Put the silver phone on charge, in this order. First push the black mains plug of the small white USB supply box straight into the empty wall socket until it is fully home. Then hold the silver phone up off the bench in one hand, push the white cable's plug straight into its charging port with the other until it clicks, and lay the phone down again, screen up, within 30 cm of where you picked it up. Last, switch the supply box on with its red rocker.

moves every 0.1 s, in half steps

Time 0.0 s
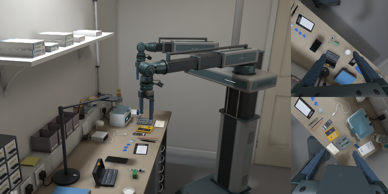C519 R494649762500600500445500583080e519586764 L504649593500600500556500417080e525586607

R502498500 L502496500
R495498495500498502500 L502496509499508504500
R485498486501494504496 L501496521498520508494
R467496474502490509500 L499496539497540514500
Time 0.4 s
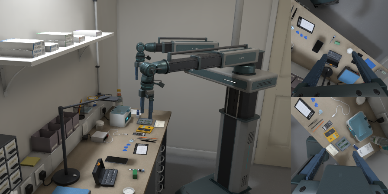C519 R491649760498600500442499582080e518586762 L503649596496600499546501411074e526586610

R448496461503484513492 L497494557495562519495
R433494451504480517500 L496490571490576524500
R429494446504478517497 L494486579485580527496
R429492444504476517500 L495484581481582528500
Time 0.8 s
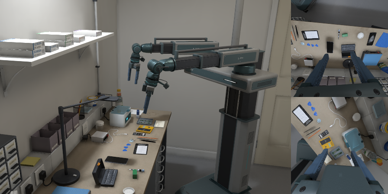C519 R476648749487599502431489572069e511586753 L502647611477597498492496400065e536586624

R429490444506478518496 L496480579475582527495
R427488444508478518500 L495476581471582528500
R427486442508478518497 L495474581467580527495
R427486444508478518500 L494470579463578526500
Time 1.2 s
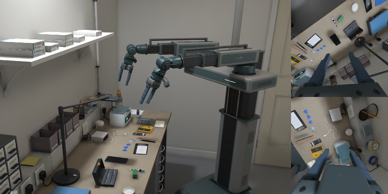C519 R460646736473596505423475558062e502586741 L500643629457590496440468426055e549586641

R427484446508478518497 L494468579459576525495
R427482444510478519500 L496464579455574526500
R429482444510478517496 L495460581450572527495
R429480444510480517500 L495458581446568526500
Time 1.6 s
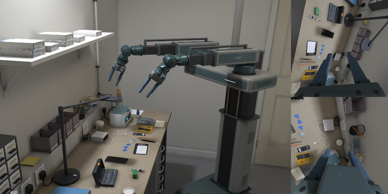C519 R444644724460592506418461543055e493586730 L498635646438578495423438483045e560586657

R429478444512480517497 L494456579443566525496
R427478444512480517500 L494452579439562525500
R427476444512480517496 L495450581436560526495
R427474446514480518500 L495448581432556525500
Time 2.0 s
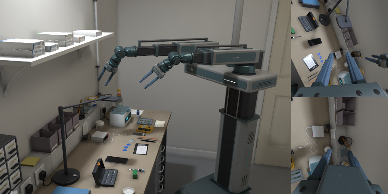C519 R429640713449586508418449528048e484586718 L497627661424565494438432540036e569586672

R429474444514480518497 L496446579430552525496
R431472445515482516500 L496444577430548525500
R432472447515484516500 L495446573431542523500
R446476458513486513500 L496454561442532519500
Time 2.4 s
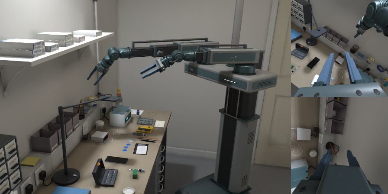C519 R412635700437577510423437509045e475586706 L495615680412546494474463589032e575586686

R464482471508490508500 L498466543460520513500
R481488483505494505500 L500478525477512509500
L502488511491504504497
L504496501500500502497
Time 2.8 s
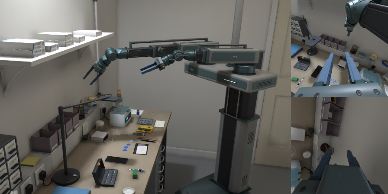C519 R408633697435575510425434504045e471586702 L494612684409541493482476596032e577586691

L504498499502500500497
hold
R502496500 L502498500500500500500
hold
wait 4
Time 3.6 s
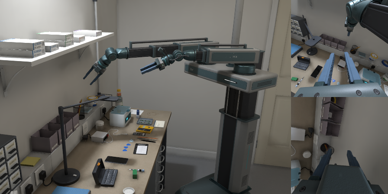C519 R408633697435575510425434504045e471586702 L495612684409541494482476595029e577586690

R504494499 L506496499
R506494499
hold
L502496500
R502496500
hold
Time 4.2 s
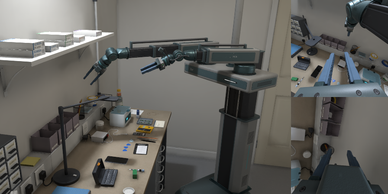C519 R408633697434575510425434504045e472586702 L495612684409541494483476595029e577586690

R502498500 L504500501
R502506500e498510500 L504506501e500510500
R502514500e500520500 L502514500e500520500
R502522500e500528498 L502522500e500528500
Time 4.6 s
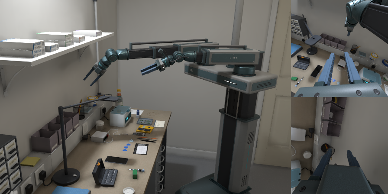C519 R408636697435575510425434504045e472588702 L495614684409541494482476595029e577588690

R502528500e500532498 L502528500e500532500
R504534501e500538500 L504536501e500538500
R504540501e498542500 L504542501e498542500
R502548500e496544499 L502548500e498544500
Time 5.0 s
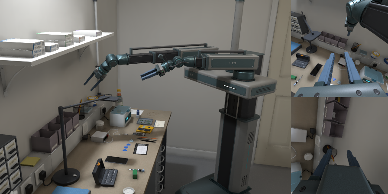C519 R408644697435575510425434504045e472596702 L495623684409541494482476595029e577596690

R502550500e492544498 L502552500e496544499
R502552500e494544499 L502552499e496544499
R504546501e498544500 L504546499e498544500
R504546501e499544498 L504546501e500544500
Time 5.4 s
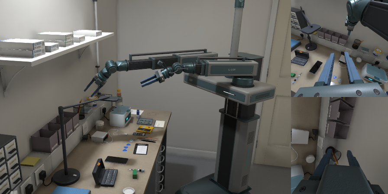C519 R408655697436576509424435504045e471606702 L495634684410542494482476595029e577606690

R502548499e499544498 L502548500e498544500
R502548499501500504500e497544497 L502546500e498544500
R502546500e498544500 L502546500e500544500
R504546501e500544500 L504546501e500544500
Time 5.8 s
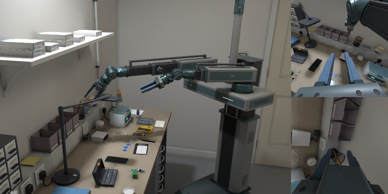C519 R408665697436576510424435504045e471616702 L495644684410542494482476595029e577616690

R502546500e498544500 L502546500e498544500
R502548500e498544500 L502546500e498544500
R502548500e498544500 L502546500e498544500
R502548500e498544500 L504548501e500544500
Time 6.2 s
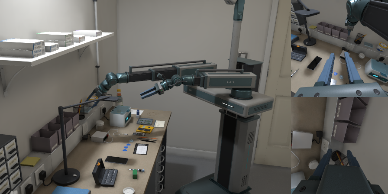C519 R408675697436576510424435504045e471626702 L495654684410542494482476595029e577626690

R502544500e500544500 L504544501e500544500
R502546500e500544500 L502544499e500544498
R504546499e498544500 L502544499e498544500
R502546499e498544500 L502546500e498544500
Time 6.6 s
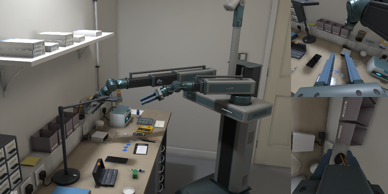C519 R408685697436576510424435504045e471636702 L495664684409542494482476595029e577636690

R502546500e498544500 L502546500e498544500
R502548500e496544499 L502548500e498544500
R502548500e498544500 L502546500e498544500
R502546500e500544500 L502544500e500544500
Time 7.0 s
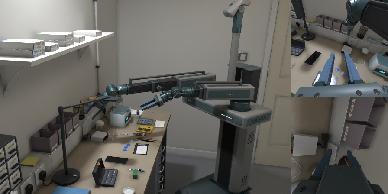C519 R408695697436576510424435504045e471646702 L495674684410542494482476595029e577646690

R502546500e500544500 L504544501e500544500
R502546500e500544500 L504544501e500544500
R502548500e498544500 L502546500e498544500
R502548500e498544500 L502546500e498544500
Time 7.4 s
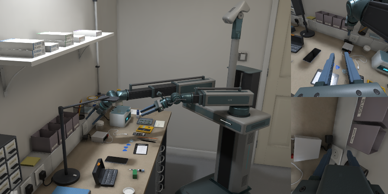C519 R408705697436576510424435504045e471656702 L495684684410542494482476595029e577656690

R502548500e498544500 L502548500e498544500
R504546501e500544500 L502546500e498544500
R502544500e502544499 L502542500e500544500
R502538499e502544499 L502538500e502544499
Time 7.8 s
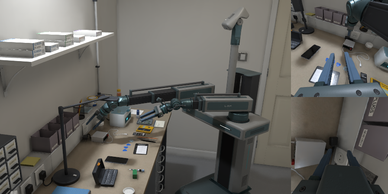C519 R408714697435576510424435504045e471666702 L495692684409542494482476595029e577666690

R502532499e505540497 L502532499e502540499
R502522500e502530499 L502522499e502530499
R502512500e500518500 L502512500e500518500
R502504500e500508500 L502504500e500508500
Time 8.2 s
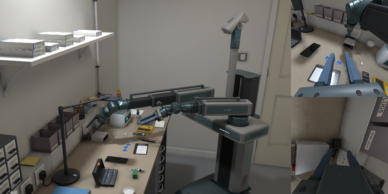C519 R408720697434575510425434504045e472673702 L495698684409541494483476595029e577673690

hold
hold
R496502501505506495500
R489510502513512487500
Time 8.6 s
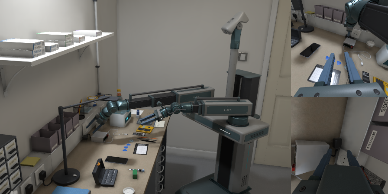C519 R408721697437576514423436504045e471673701 L495698684409541494483476595029e577673690

R484516500521516480500 L502498500
R479516503527520473500
R479520503524518469500
R482522500517512465500
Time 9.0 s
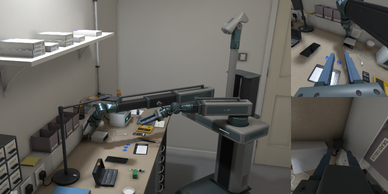C519 R403726697457583534412453505045e454673689 L495699684409541494482476595029e577673690

R487518501510506467500
R491512502504502474500
R498504501501500486500
hold
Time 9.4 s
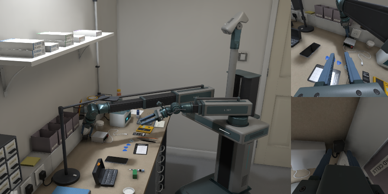C519 R401728697471588538406467505045e441673686 L495699684409541494482476595029e577673690

R502496500
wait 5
R500496500
hold
hold
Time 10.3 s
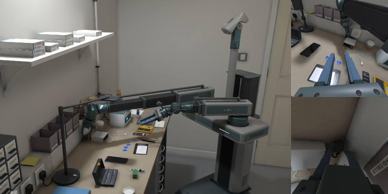C519 R401728697471588537406467505045e441673686 L495699684409541494482476595029e577673690

hold
R502500500497500497500
R502506500494498492500
R501514502487496487500
R501518502483494484500
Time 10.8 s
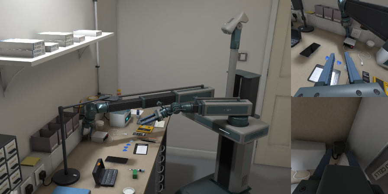C519 R401730698476591532404473505045e438673689 L495699684409541494483476595029e577673690

R502516500481494485500
R502512499482496488500
R504506501488498491500
R504502499493498494460
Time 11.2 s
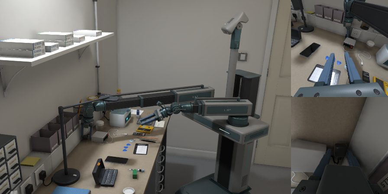C519 R401734698484597520402483505045e434673695 L495699684409541494482476595029e577673690

R504498499497498497460
R504496501500500500460
R502496500500500500500
hold
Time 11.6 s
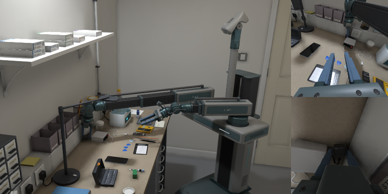C519 R401734698485597519401484504038e433673696 L495699684409541494482476595029e577673690

R502496500500500500490
R502496500500500502490
R502494500500500508490
R502490500500502516490
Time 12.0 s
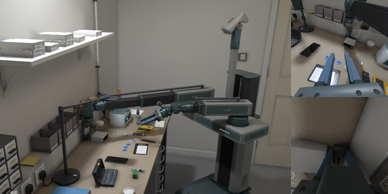C519 R401734698483597518402482504036e435673696 L495699684409541494482476595029e577673690

R504482501497508528500
R505474503493516537500
R507470506484528543500
R508466508473540545500
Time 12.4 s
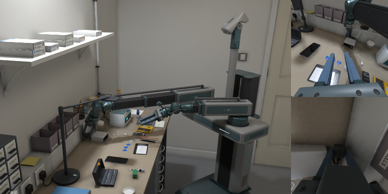C519 R402730698461591516411459518036e449673699 L495699684409541494483476595029e577673690

R510466511462548540500
R510468511450550536500
R508472510442552529500
R508472510435552522500
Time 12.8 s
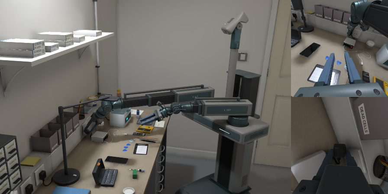C519 R403725700443582507435450557036e462673708 L495699684409541494483476595029e577673690

R506474510432548517500
R506474510436542511500
R506478508451532507500
R505482505468520505500
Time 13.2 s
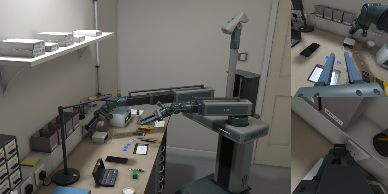C519 R403720703434575490465481592036e469673718 L495699684409541494483476595029e577673690

R504488501483510502500
hold
hold
R504498499
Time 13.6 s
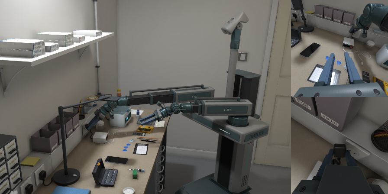C519 R404719703432572487471490595036e470673720 L495699684409541494482476595029e577673690

R504508499e500512500 L502506500e500512500
R502522500e500528500 L502524500e500528500
R502538500e498538500 L502538500e500538500
R502544500e498544500 L502544499e500544500
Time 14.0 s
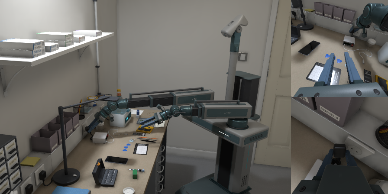C519 R404725703432572487471490595036e469678720 L495705684409541494482476595029e577678690

R504538499e500542500 L502538499e500542498
R505526497e502530500 L502526500e500530500
R505510497
hold
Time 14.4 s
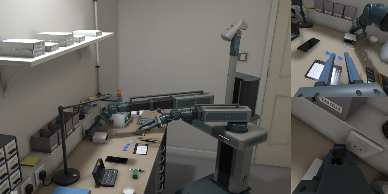C519 R403729703431572487471489595036e470684720 L495710684409541494482476595029e577684690

hold
hold
R507498504498510500500
R510494511496520501500
R512488519490532506500
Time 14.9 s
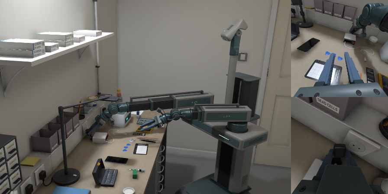C519 R404728704430571491478490597036e471684719 L495710684409541494482476595029e577684690

R514482526488542509500
R513478530489546512500
R511476531491544512500
R508480527493532511500
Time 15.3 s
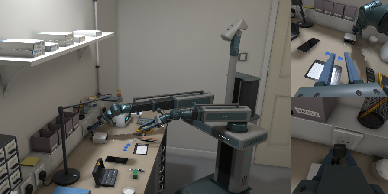C519 R406725710424565509510498599036e476684715 L495710684409541494482476595029e577684690

R505484522496520507500
R503490513499510504500
hold
hold
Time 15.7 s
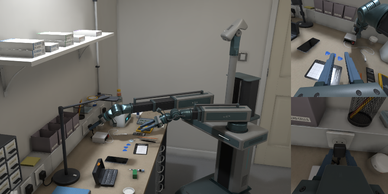C519 R406724713423562515519500598036e477684714 L495710684409541494482476595029e577684690

R498494500
R494494501501502502500
R489494502
R487494503500502502500
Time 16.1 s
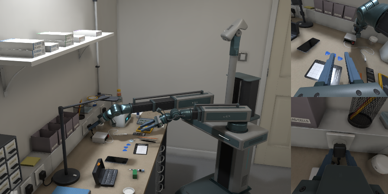C519 R405723713423562516520500598036e476684713 L495710684409541494482476595029e577684690

R489494504500502502500
R493494503
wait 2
R500496500500500500507
R500498500
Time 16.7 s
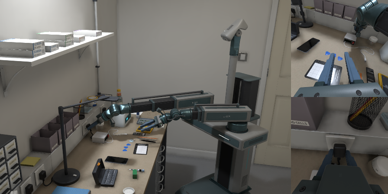C519 R403723713423562516521500598036e474684713 L495710684409541494482476595029e577684690

R500504500501500496500
R500508500499500494500
R500514502498500491500
R500516502498500491500
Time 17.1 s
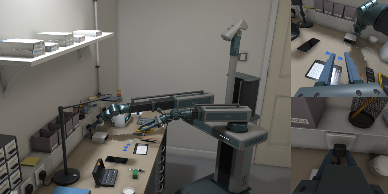C519 R404725713425565515520500598036e473684713 L495710684409541494482476595029e577684690

R497514503498502491500 L502498500
R495514503498502491500
R495510503
R493504503501500496500 L500498500
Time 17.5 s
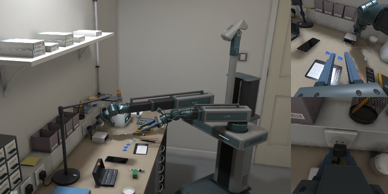C519 R404728713429569515521500598036e471684714 L495710684409541494483476595029e577684690

R494500501
R494498501
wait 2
R494498501500500502490
hold
R500498500
R505496497
R509486496500500508500
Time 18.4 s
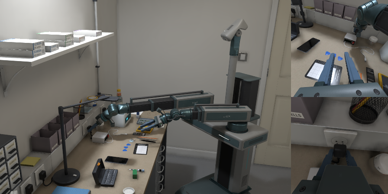C519 R404728714430569515520499598036e471684714 L495710684409541494482476595029e577684690

R514474495501500515500
R509464496504500519500
R503456497505500524500
R500460498503500521500
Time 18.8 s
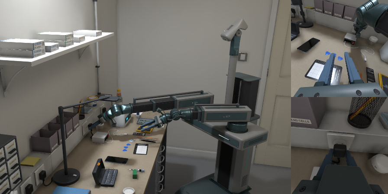C519 R405722713421560517520500598035e478684712 L495710684409541494482476595029e577684690

R502468499503500515500
R502480500502500509500
R502488500
hold
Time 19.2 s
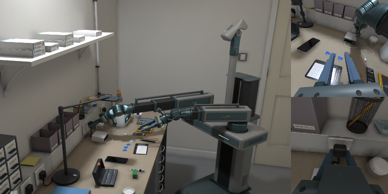C519 R406718713418554517520500598035e480684712 L495710684409541494482476595029e577684690

hold
hold
R502496500 L502498500
R502506500e500512498 L502508500e500512500
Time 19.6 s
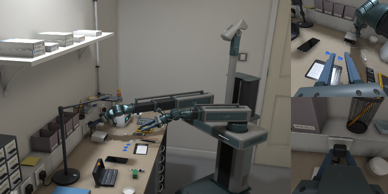C519 R406718712418554517520500598035e480684712 L495710684409541494482476595029e577684690

R502522500e500530498 L502524500e500530500
R500534500e500540498 L502536500e500540500
R502534500e500540498 L502536500e500540500
R502522500e500530498 L502526500e500530500
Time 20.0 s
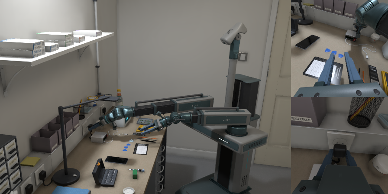C519 R406725713417554517520500598035e480691712 L495717684409541494483476595029e577691690

Re500514498 Le500514500
R502498499
R502496499500500500500
hold
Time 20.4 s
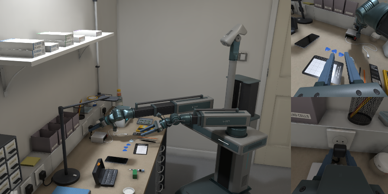C519 R406726713417553518520499598035e480693712 L495718684409541494482476595029e577693690

hold
R498498500
R494498499
R490498500
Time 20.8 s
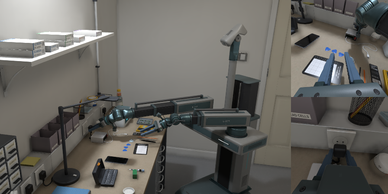C519 R405726713417554518521499598035e479693712 L495718684409541494482476595029e577693690

R487498501
R487498503
R487496503
R485498503
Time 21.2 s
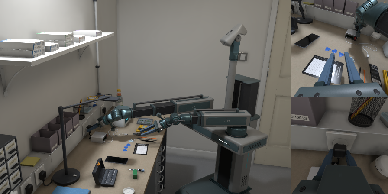C519 R402727713418554518521499598035e477693712 L495718684409541494482476595029e577693690

R483498502
R481498502500500500500
R477500503
R477500503
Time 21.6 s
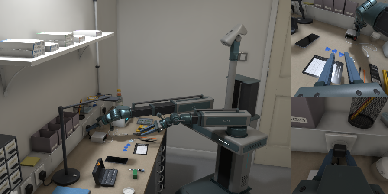C519 R401727714418554518522500598035e474693712 L495718684409541494482476595029e577693690

R474498504
R470498505
R466498506
R462498505 L498500500
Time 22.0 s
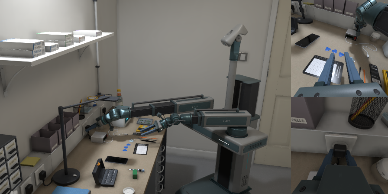C519 R400727714418555518522500598035e473693712 L496718684409541494482476595029e577693690

R462498505
R466498506
hold
R466498506
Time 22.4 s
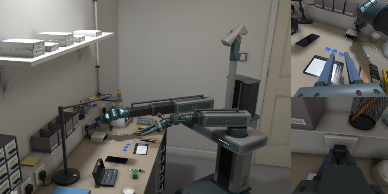C519 R399727714418555517521500598035e472693713 L496718684409541494483476595029e577693690

hold
hold
R477496503
R487496501
R498496500
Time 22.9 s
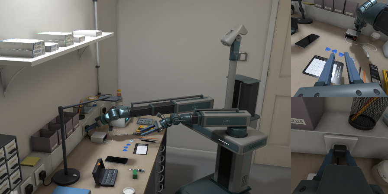C519 R399727714418555517521500598035e472693713 L495718684409541494483476595029e577693690

R507496497
R509496498
R509496496
hold
hold
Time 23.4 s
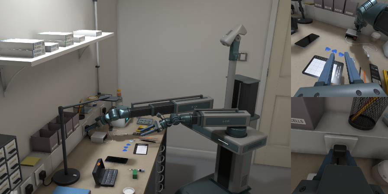C519 R399727714418554518521500598035e473693713 L495719684409541494482476595029e577693690

R509496496500500500521
hold
R509496498 L500496500
hold
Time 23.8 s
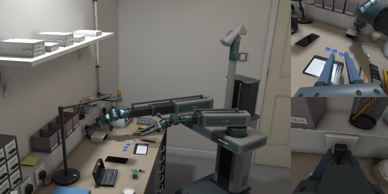C519 R399727713418554517521500598054e474693712 L495719684409541494482476595029e577693690

R503496503
hold
R502496500 L504498501
R513496499
R523496497
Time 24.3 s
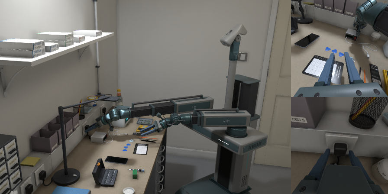C519 R400727713418554518521500598056e475693712 L495719684409541494482476595029e577693690

R527496498
R525496498
R515496497
hold
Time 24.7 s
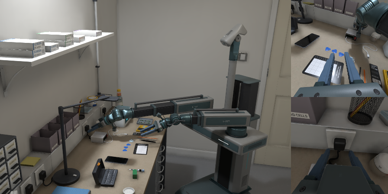C519 R405727713418554518521500598056e479693712 L495719684409541494482476595029e577693690

hold
hold
L502496500
hold
R504496499
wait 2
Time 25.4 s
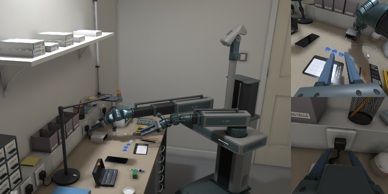C519 R405727713418554518521500598056e479693712 L495718684409541494482476595029e577693690

hold
R502492500 L502492500
R502480500e500484500 L502480500e500484500
R502462500e502468500 L502462500e500468500
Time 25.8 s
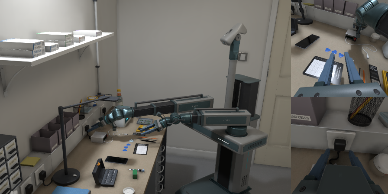C519 R405725713418554518521500598056e479691712 L495716684409541494483476595029e577691690

R502448500e502458500 L502450500e500458500
R502444500e502454500 L502446500e500454500
R502450500e502456500 L502450500e500456500
R502462500e500464500 L502462500e498464500
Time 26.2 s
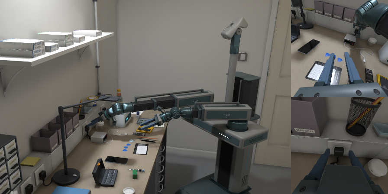C519 R405714713418554518521500598056e479681712 L495706684409541494483476595029e577681690

R502480500 L502480500
hold
hold
hold
hold
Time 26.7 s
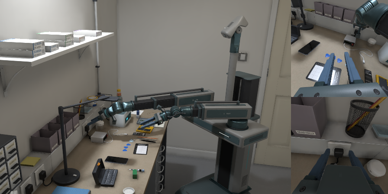C519 R405714713418554518521500598056e479679712 L495705684409541494483476595029e577679690

R519504507499496496500
R538514513496490491497
R564526523493482484500 L502498500498500500500
R585536530491476477500 L499502504497498497500
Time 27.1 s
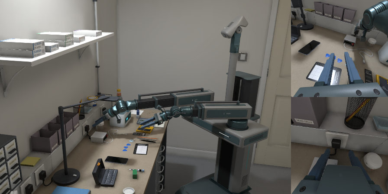C519 R415718716422562508511502599056e485679719 L495705684409541493482477596029e577679690

R601538534490472475500 L495512513488494491500
R606536538488470474500 L489522520479490485500
R608532538488468474496 L481528526470486479500
R611526536485464476494 L478528532465482473500
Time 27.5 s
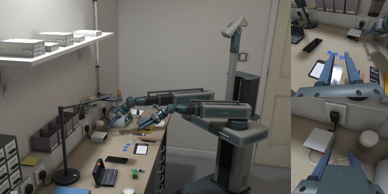C519 R435726724433573488492509599049e501679738 L492710688415548481474493596029e571679700

R613518537483464477500 L478524534461480472500
R614510539482464481500 L478522534462482470500
R616504540481462483500 L477526536467484465500
R614494537479462485496 L477528536472484461500
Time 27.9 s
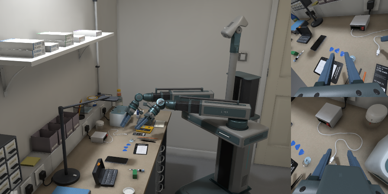C519 R463728733454578458465527590043e515679759 L486716697434559453463529588029e554679719

R613484537476464488500 L477528536477486460500
R613478537476464490500 L477526538480486456500
R609472536475464492500 L476526540484488455500
R601468532477468494497 L474526541490488455500
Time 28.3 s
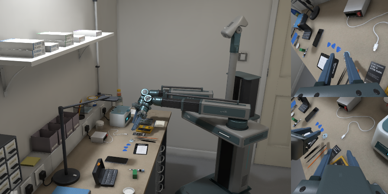C519 R486723742473570434446545571040e527679778 L480722706461569439469553579029e532679735

R582470526481474495500 L472528541497490452500
R557476518486482497500 L471528543501492451500
R531486509492490498500 L470528546508492450500
R514492503 L468526550513494452500
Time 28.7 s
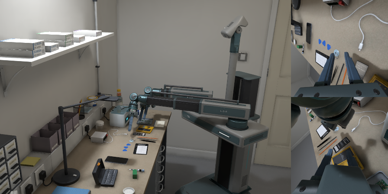C519 R497720745482564425439552560040e533679786 L473729716492579439485559579029e506679746

L466526549521496456500
L468522548524496458500
L475514537522498468500
L484506525515498481500
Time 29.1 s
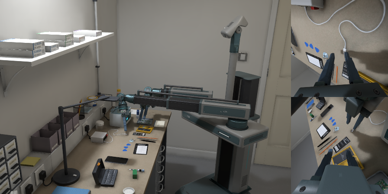C519 R497720745482564425439552560040e533679786 L467734725516586452499549587029e483679749

L495500513508498492500
hold
hold
hold
L503496488498488508500
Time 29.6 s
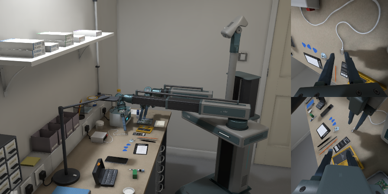C519 R497720745482564425439552560040e533679786 L466734726518587454499547588029e479679748

L503496478494472515500
L505496470490448524500
L505496470486430532500
L506496477485420538500
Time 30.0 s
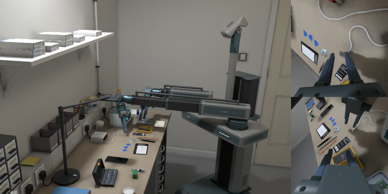C519 R497720745482564425439552560040e533679786 L467734721520587454468550581029e479679743

L505496487482414541500
L504496491480412542500
L502496492480412542500
L502496492480412542500
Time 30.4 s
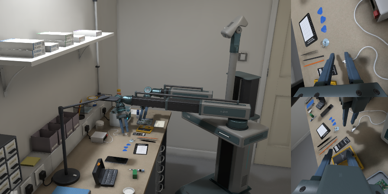C519 R497720745482564425439552560040e533679786 L467734718522587456411537527029e478679740

L504496491478412540500
L504496491478412540500
L504496493478412540500
L504496493476410540500
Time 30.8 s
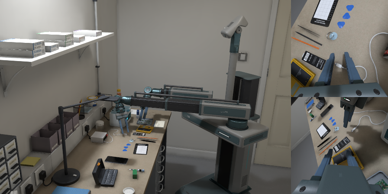C519 R497720745482564425439552560040e533679786 L467734717525587457408507460029e477679738

L504496493476410540500
L504496493476412542500
L504496493474412539500
L504494493475414537500
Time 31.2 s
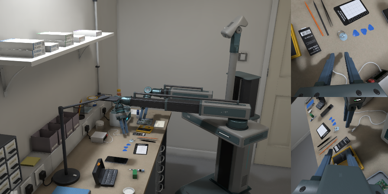C519 R497720745482564425439552560040e533679786 L468734715527587459455473415029e476679736

L503496495483440527500
L502496499493476511500
hold
hold
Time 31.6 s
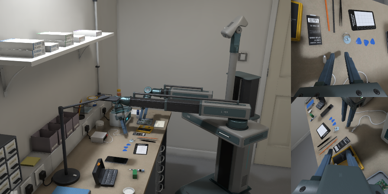C519 R497720745482564425439552560040e533679786 L468734714528587459483463409029e475679735

hold
L503498497496494509500
L501498494491486519500
L501496494485468529500
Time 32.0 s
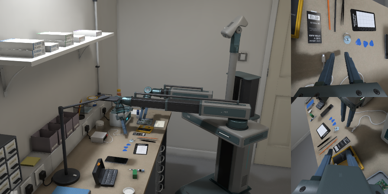C519 R497720745482564425439552560040e533679786 L468734714524587457494457410029e477679736

L499496494481452539500
L501496494480436542500
L503496495481426545500
L503496497482420543500
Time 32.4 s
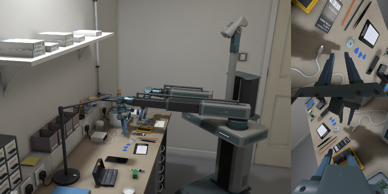C519 R497720745482564425439552560040e533679786 L468734713518587454551452429029e481679736

L502496499484418541500
L502496499484418541500
L502496500483420539500
L502496500483418537500
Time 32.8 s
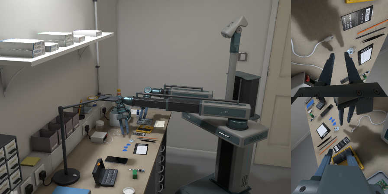C519 R497720745482564425439552560040e533679786 L468734713521587455592467480029e480679736

L501496502484418533500
L501496502484416533500
L501496504482418535500
L503496513479418536500
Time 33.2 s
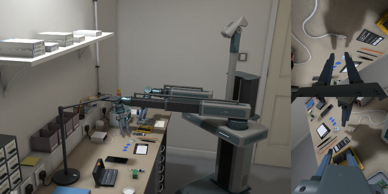C519 R497720745482564425439552560040e533679786 L468734714526587458591493542029e477679735

L503496523477418536500
L503496531477422536500
L504496534478430534500
L504496528483446527500
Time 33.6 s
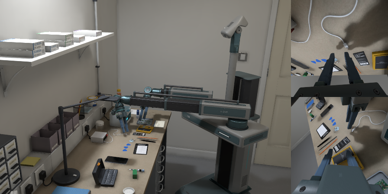C519 R497720745482564425439552560040e533679786 L468734720527587458554523581029e476679741

L502496517490464518500
L502496509496480509500
hold
L502496499500500500500
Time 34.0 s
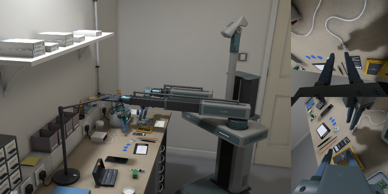C519 R497720745482564426439552560040e533679786 L468734722528587459542528587029e475679742

R502498500
L502498500
L498500508504498501500
L497506514510496502500
L495514513521494505500
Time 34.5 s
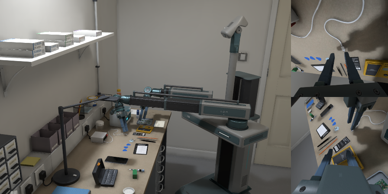C519 R497720745482564425439552560040e533679786 L467735724528588462540526588029e475679742

L497522514533494510500
L498524508538494515500
L501520502539496517500
L502512499529498517500
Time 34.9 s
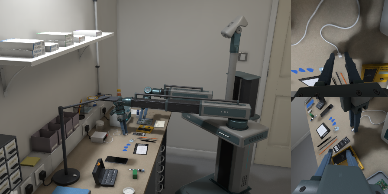C519 R497720745482564425439552560040e533679786 L466740725520597487535505593029e479679730

L502504500517500514471
hold
hold
L501498502500500500500
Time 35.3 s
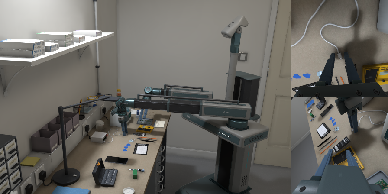C519 R497719745482564425439552560040e532679786 L467741726514599495535500594019e483679726

hold
hold
hold
hold
L499496494502504492500
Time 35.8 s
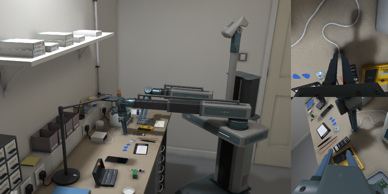C519 R497719745482564425439552560040e532679786 L467741726514599495535500594010e483679725

L498494491508508485500
L495492485521518482500
L491486479533526483500
L489482477546534488500
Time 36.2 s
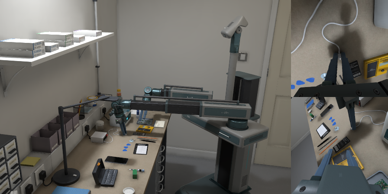C519 R497720745482564425439552560040e532679786 L465740723525597507545482587010e475679717

L491474479554538498500
L491472479555540511500
L490474481552540525500
L490480483544540541500
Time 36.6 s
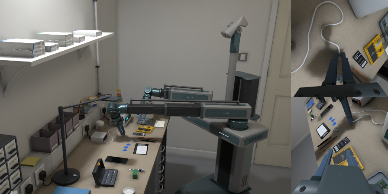C519 R497720745482564425439552560040e533679786 L463736719525590537570457557010e472679697

L490484481536540556500
L490482481530540565500
L490476483525538568500
L490468483521536569500
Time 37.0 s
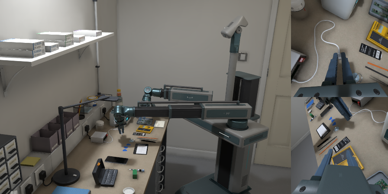C519 R497720745482564425439552560040e532679786 L460732715499584554596486524010e486679684

L490462483516536570500
L490460481507536574500
L490460481498534576500
L489466479486534575500
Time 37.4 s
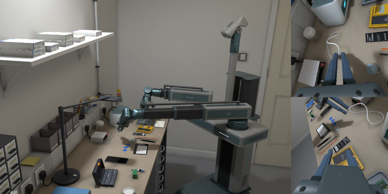C519 R497720745482564425439552560040e532679786 L457725711471572563593538498010e500679676

L487472476474534576500
L486476474463534578500
L488474472455532576500
R501496496500498500500 L488470472451530575500
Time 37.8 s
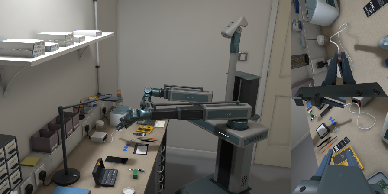C519 R497720745482564425439552560040e532679786 L454720706448564556554576464010e512679675

R498496489500496502503 L488464472448528572500
R492496471501486504500 L487462470445528569500
R485496451501472506506 L488458464439526566500
R476492428500460510500 L492462449434524562500
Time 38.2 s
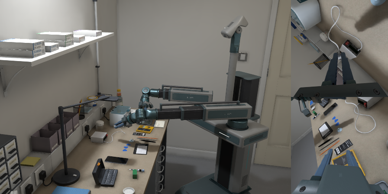C519 R495720739489564424432551553046e526679783 L451712699427553544504567426010e521679676

R470488411497450514505 L498464430427522557500
R469486404494448515500 L506474413430520545500
R469488404494450515503 L517484403435516532500
R470494409496452516500 L532500399451512517500
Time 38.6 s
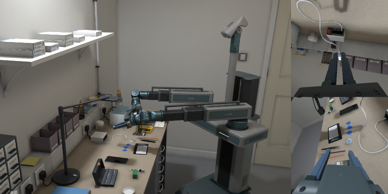C519 R488718719512561422412543521054e506679768 L451708681416545531475518405010e529679668

R471500413498454516503 L549514399465508502500
R473506415501454515500 L569532409478504491500
R474506418501456515504 L584544423484502480500
R474506418499456514500 L591554429488500471500
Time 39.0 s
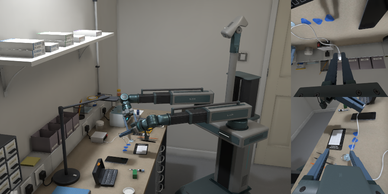C519 R481719700531564429406533489061e487679749 L465714662420555525471501404010e539679655

R474506420501456515503 L591560429488500464500
R472512419502456517500 L582562421487500460500
R473516422504458519503 L570560414487500458500
R475520422504458519500 L551556405487498458500
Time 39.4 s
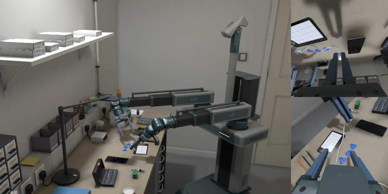C519 R475723683544569443412522459067e471679726 L483727645438577519471500404010e544679644

R475522422504456519503 L536550402487498460500
R475522424504456519500 L521536421491500469500
R473520424504456519503 L513522446493500478500
R473522422503456521500 L506508473
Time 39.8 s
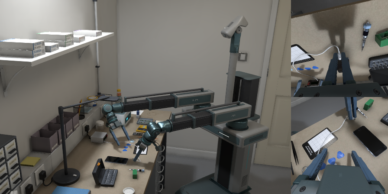C519 R469728666550577461428512431073e461679701 L488736627458590513471500404010e536679632

R474524420502456525504
R474526418503454530500 L502496500500500500500
R472528419503454531500 L502496500
R473524422505454530500
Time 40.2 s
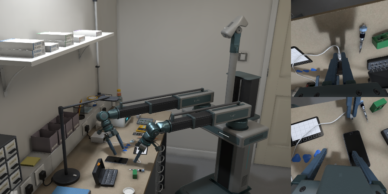C519 R463735648543588479455502411077e457679674 L488736626460591512472500404010e536679631

R476518428506456526504
R482510444504466517500
R490504465504478511500
R495500485503490507500
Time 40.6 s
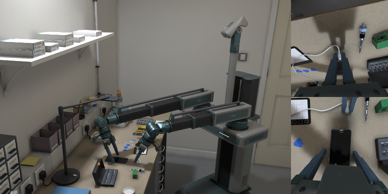C519 R459738635535594493479500402080e457679655 L488736626460591512472500404010e536679631

hold
hold
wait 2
R500494500
L500496502
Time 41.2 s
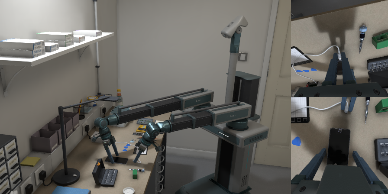C519 R459739635534594494480501402080e457679654 L488736626460591512472500404010e536679631

hold
L500496502
hold
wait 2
R503500503500500508500
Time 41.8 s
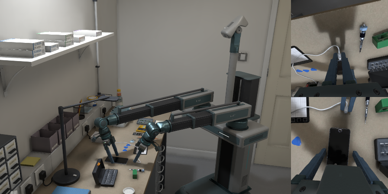C519 R459738635534594494480501402080e457679654 L488736626460591512472500404010e536679631

R505506503502498517500
R508510502504498526500
R506510501507500530500
R506506501506500526500
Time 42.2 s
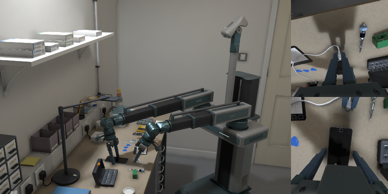C519 R459741635517598497481500402080e468679653 L488736626460591512472500404010e535679631

R502502500504500517460
R502502500502500509460
R502502500500500502460
hold
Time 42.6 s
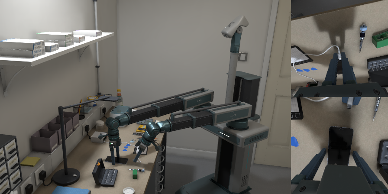C519 R459741635507600499481500402080e473679653 L488736626460591512472500404010e535679631

hold
R500502498499500498460
R500502498499500498490
R500502498499500496490
R500502498499500496490
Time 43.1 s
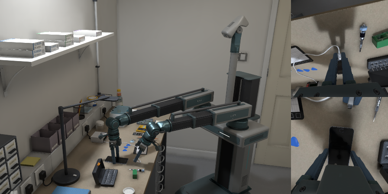C519 R460741636507600499481500402066e473679653 L488736627460591512472500404010e535679631

hold
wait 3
R500496498 L498496500
R500482498e498482501 L498484500e500482500
R502464499e498466500 L500466500e500466500
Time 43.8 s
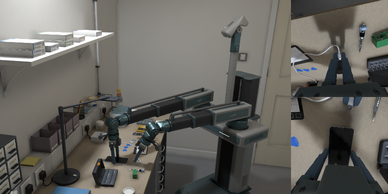C519 R459741635508600499481500402066e473678653 L488735626460591512472500404010e535678631

R504450501e498456500 L504450501e500456500
R503450503e500456500 L503450503e500456500
R502464500e500468500 L502466500e498468500
L500484500
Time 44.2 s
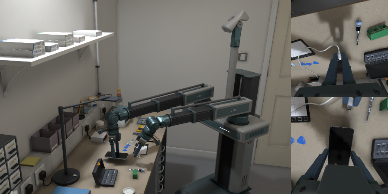C519 R460733635509600498481500402066e473669653 L488727626460591512472500404010e536669631

hold
hold
R501494502
hold
R500494502500502502500 L502498500499500498500
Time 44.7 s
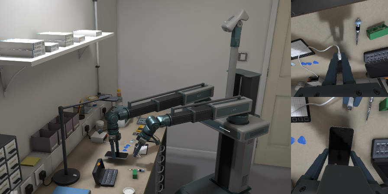C519 R460732635509600498481500402066e473669653 L488726626460591512472500404010e536669631

R500494500500510502500 L502502500497502493500
R502494500501518502500 L500508498495506485500
R502496500501522502500 L501516494491508475500
R502496500500520502500 L499518494488510471500
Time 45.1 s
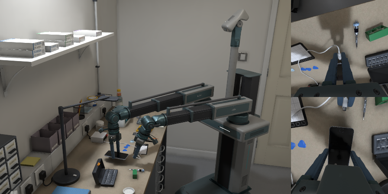C519 R460732635507600498468500405066e474669653 L488730625473596509467500405010e529669631

R502496500500514500500 L492512498490508473500
R501494502500506500500 L487506501492506480500
L484500507496504489500
L482498508499502496500
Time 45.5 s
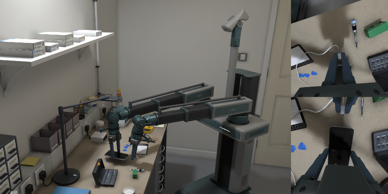C519 R460732635507600498464500407066e474669654 L485731626486599506463500407010e517669633

L486496507
L491496504
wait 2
L501496502
hold
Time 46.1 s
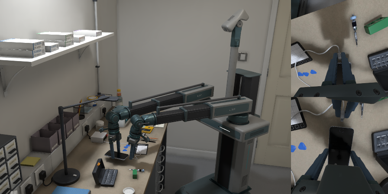C519 R460732635507600498464500407066e474669654 L483731626486599506463501407010e514669633

hold
L500496502
L496496501499500498500
L491498502
L491496502499500498500
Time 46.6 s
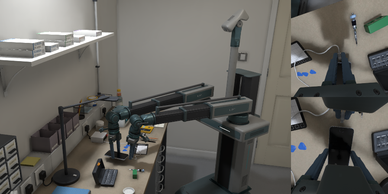C519 R460732635507600498464500407066e474669654 L482732626488599505463500407010e513669634

L493496503499500498500
L495496503
hold
L502496500
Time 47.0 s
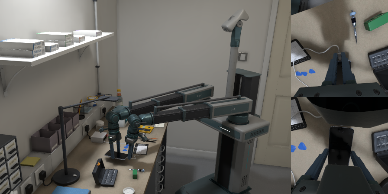C519 R460732635507600498464500407066e474669654 L480732627489599505463500407010e511669635

hold
hold
L500496500500500498500
L496496499499500498500
L496496499
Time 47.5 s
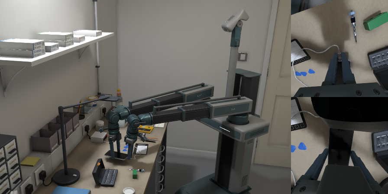C519 R460732635507600498464500407066e474669654 L480732627490599504463500407010e510669634

L498496501
hold
L501496504
hold
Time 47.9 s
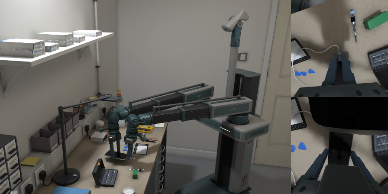C519 R460732635507600498464500407066e474669654 L479732627490599504463500407010e509669635

L501496504
hold
L500496500501500502500
L499496498
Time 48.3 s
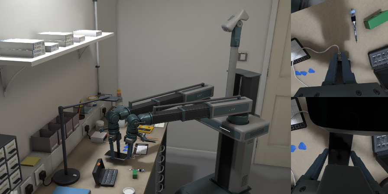C519 R460732635507600498464500407066e474669654 L479732627489599505463500407010e509669635

hold
L500496500
L500496502
L497496503
L495496505
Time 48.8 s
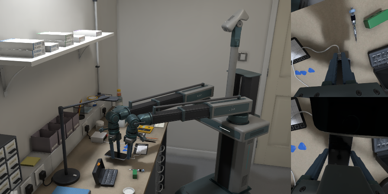C519 R460732635507600498464500407066e474669654 L479732627489599505463500407010e509669635

L493496504
L493496504
L491496504500500500500
R504494499 L490496506
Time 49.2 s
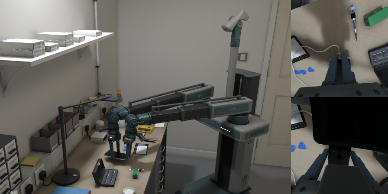C519 R459732636506600498464500407066e474669654 L477732628490599504463500407010e507669635

L490496506
L490496506
L490496506
hold
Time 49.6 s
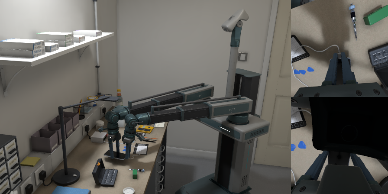C519 R458732636506600498464500407066e473669654 L477732628491599504463500407010e506669636

hold
L497496503
L504496501
L509496498
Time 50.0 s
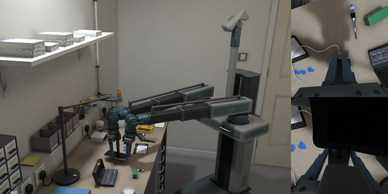C519 R459732636506600498464500407066e474669654 L477732628490599504463500407010e507669635

L511496498
L509496498
hold
hold
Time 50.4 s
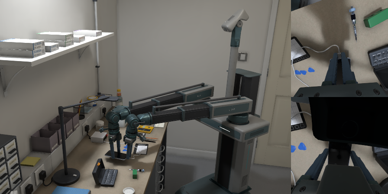C519 R460732635507600498464500407066e474669654 L478732627489599505463500407010e508669635

L504496501499500498516
hold
L504496501500500500500
hold
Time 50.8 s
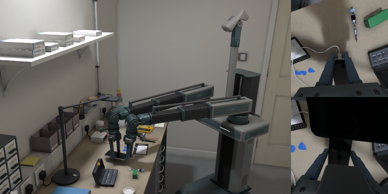C519 R460732635507600498464500407066e474669654 L478732627490599504463500407026e508669635

hold
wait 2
L502492500504500509500
L502488499508500520500
L509480490513500532500
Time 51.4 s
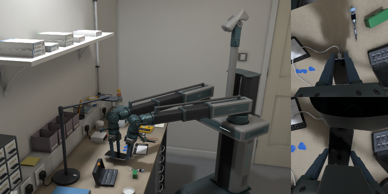C519 R460732635507600498464500407066e474669654 L479731627483598507463500407026e513669633

L517470481516500539500
L529466464514500538500
L534466453511500531500
R500496500500498500500 L528472459509500523500
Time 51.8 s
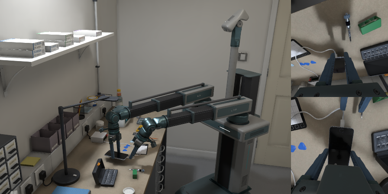C519 R460732635507600498464500407066e474669654 L483726621460590516463500407026e532669623

R496496501500496500500 L521478474507500516500
R482494506500488500500 L511486488
R471494508499478498500
R471496508499478498500
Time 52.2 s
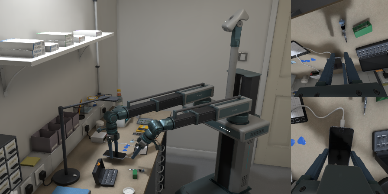C519 R456732636508600498473500404066e470669654 L486723616452585519463500407026e538669618

R478496505499482498500
R489496504500490500500
hold
hold
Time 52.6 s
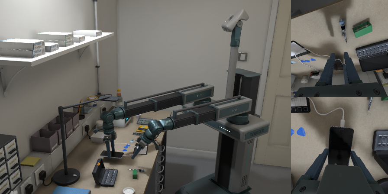C519 R453732637508600498481500402066e467669654 L486723616452586519463500407026e538669618

L502498500
R502506500e496512499 L502506500e500512500
R502522500e496528499 L502522500e500528500
R502536500e498538500 L502536500e500538500
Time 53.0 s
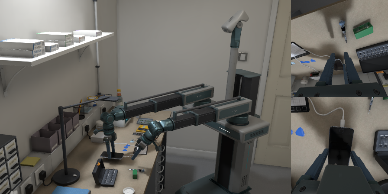C519 R453734637508600498481500402066e467672654 L486725616452586519463500407026e538672618

R500538502e496544499 L500538500e500544500
R501530502e496536499 L501530502e500536500
R502512500e498518500 L501512502e500518500
R502498500 Le500504500
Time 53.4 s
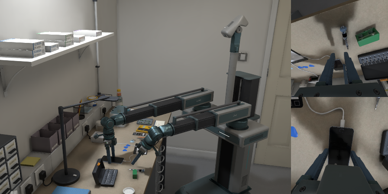C519 R453741637508600499481500402066e467679654 L487732616452585519463500407026e538679619

hold
hold
hold
R502498500500500500514
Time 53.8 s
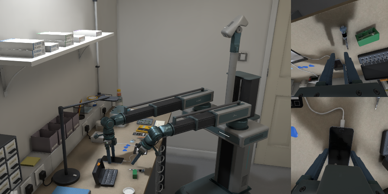C519 R453741637508600499481500402066e467678654 L486732616452586519463500407026e538678618

hold
hold
hold
hold
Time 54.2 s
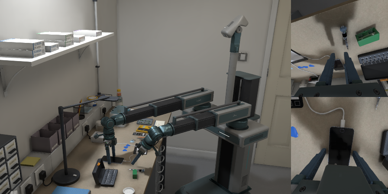C519 R453741637508600499481500402080e467678654 L486732616452586519463500407026e538678619

hold
hold
hold
hold
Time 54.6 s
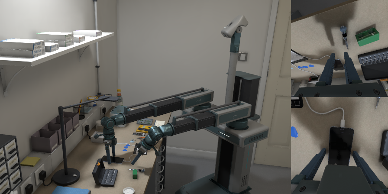C519 R453741637508600499481500402080e467678654 L486732616452586519463500407026e538678619

R500496500
R500486500e496490499 L500486500e500490500
R500472500e496476499 L500472500e500476500
R502464500e498470500 L502464500e502470500
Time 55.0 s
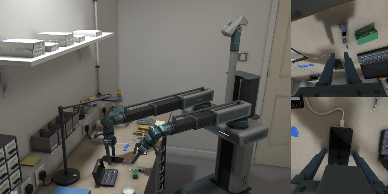C519 R453740637508600499481500402080e467676654 L486731616452586519463500407026e537676618

R502470500e498476500 L504470501e502476500
hold
hold
hold
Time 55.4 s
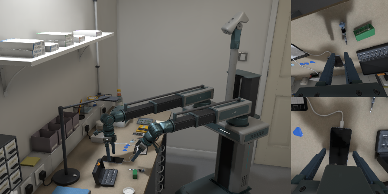C519 R453736637508600499481500402080e467673654 L487727616452586519463500407026e538673618

hold
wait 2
R495496519501512504500
R490496543504526511495
R479496573504544519500
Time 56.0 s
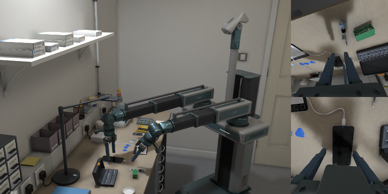C519 R451736641505600499472501404080e468673658 L486727616452586519463500407026e538673618

R471494596504560528490
R465490613500570533500
R464484619498574536496
R463480621493574539500 L500496502
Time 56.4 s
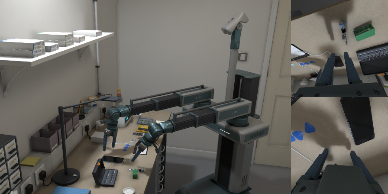C519 R444735664482598503430489429066e476673677 L487727616452585519463500407026e538673618

R463474621486572540495
R464470617483570539500
R465466615479568538497
R467464611477564538500 L502496500
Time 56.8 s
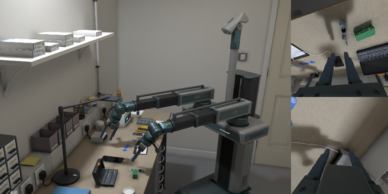C519 R435730690457590507412459477058e484673698 L486727616452586519463500407026e538673618

R470462602475556535500
R478468577479540528500
R486476550485526519500
R494486525493514511500
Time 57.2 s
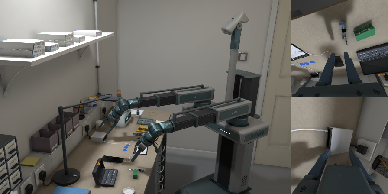C519 R430724707442581510420441513058e489673711 L486727616452586519463500407026e538673618

R498492508499504504497
R500496500500500500497
R502498500500500500497
hold
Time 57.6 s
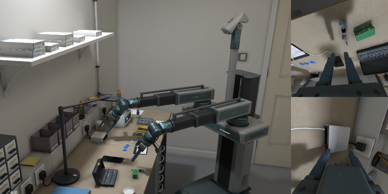C519 R430723708441580511421440515055e489673712 L486727616452586519463500407026e538673618

hold
hold
R504504499499500494500
R507514497497500487500
R508524500495500478500
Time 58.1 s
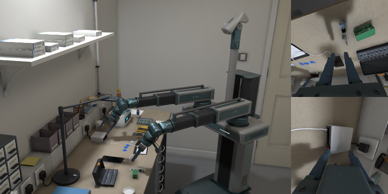C519 R430726708447584510418446516055e487673712 L486727616452586519463500407026e538673618

R508530500495500470500
R506530501495500468500
R504522501494500472500
R504512501494500480500
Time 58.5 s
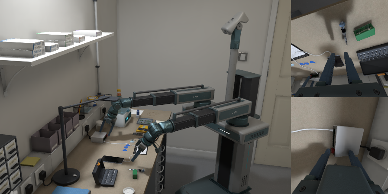C519 R431732708466594506408465517055e477673713 L486727616452586519463500407026e538673618

R502506500497500487500
hold
hold
R502500500500500498495
hold
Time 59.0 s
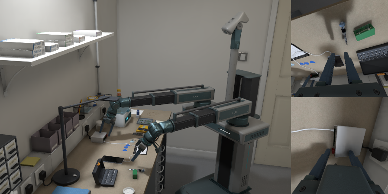C519 R431732708469595506407468517056e474673714 L486727616452586519463500407026e537673618

hold
hold
hold
R504500499499502496495
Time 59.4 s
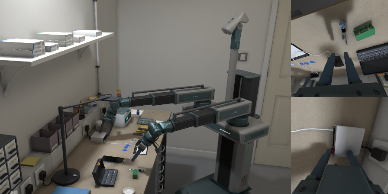C519 R431732708468594506407467517050e474673714 L486727616452586519463500407026e537673618

hold
R504502499499500496496
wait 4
R504502499499500496515
hold
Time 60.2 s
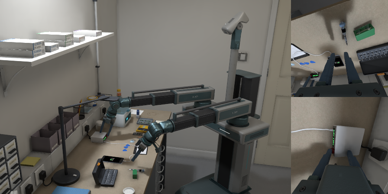C519 R431732708468594506407467518047e474673714 L487727616452585519463500407026e537673618

hold
hold
hold
hold
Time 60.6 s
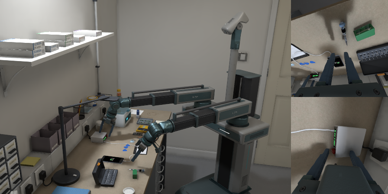C519 R432733707469595506407468518062e474673714 L486727616452586519463500407026e537673618

R501494502501500502500
R502488500502500511500
R511476498505500524500
R525462498508500537500
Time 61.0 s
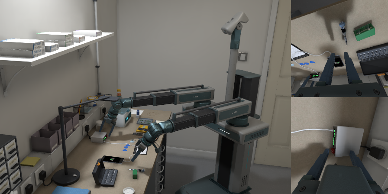C519 R432731707461592508410460517062e479673713 L486727616452586519463500407026e538673618

R539450493508500543500
R547444491508500543500
R547448491506500536500
R537460492504500526500
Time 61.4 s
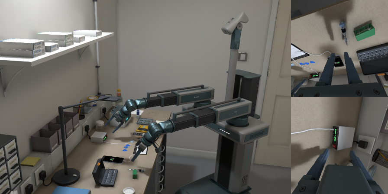C519 R441721706436576512426434514062e503673710 L486727616452586519463500407026e538673618

R519476496503500515500
R509488498
hold
hold
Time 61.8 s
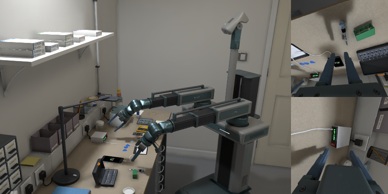C519 R444718705431571513430430514062e509673710 L486727616452586519463500407026e538673618

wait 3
R500498502
hold
R501496502
hold
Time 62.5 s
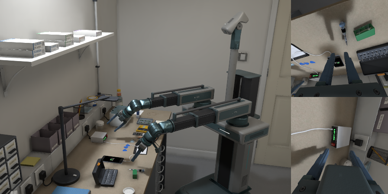C519 R444718705431571513430430514062e508673710 L486727616452586519463500407026e538673618

hold
hold
hold
hold
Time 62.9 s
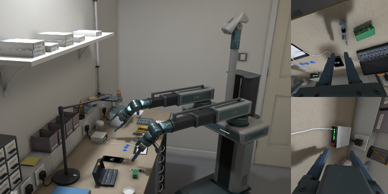C519 R444718705431571513430430514062e508673710 L486727616452586519463500407026e538673618

hold
hold
hold
hold
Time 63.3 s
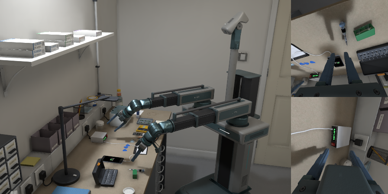C519 R444718705431571513430430514062e508673710 L486727616452586519463500407026e538673618

done
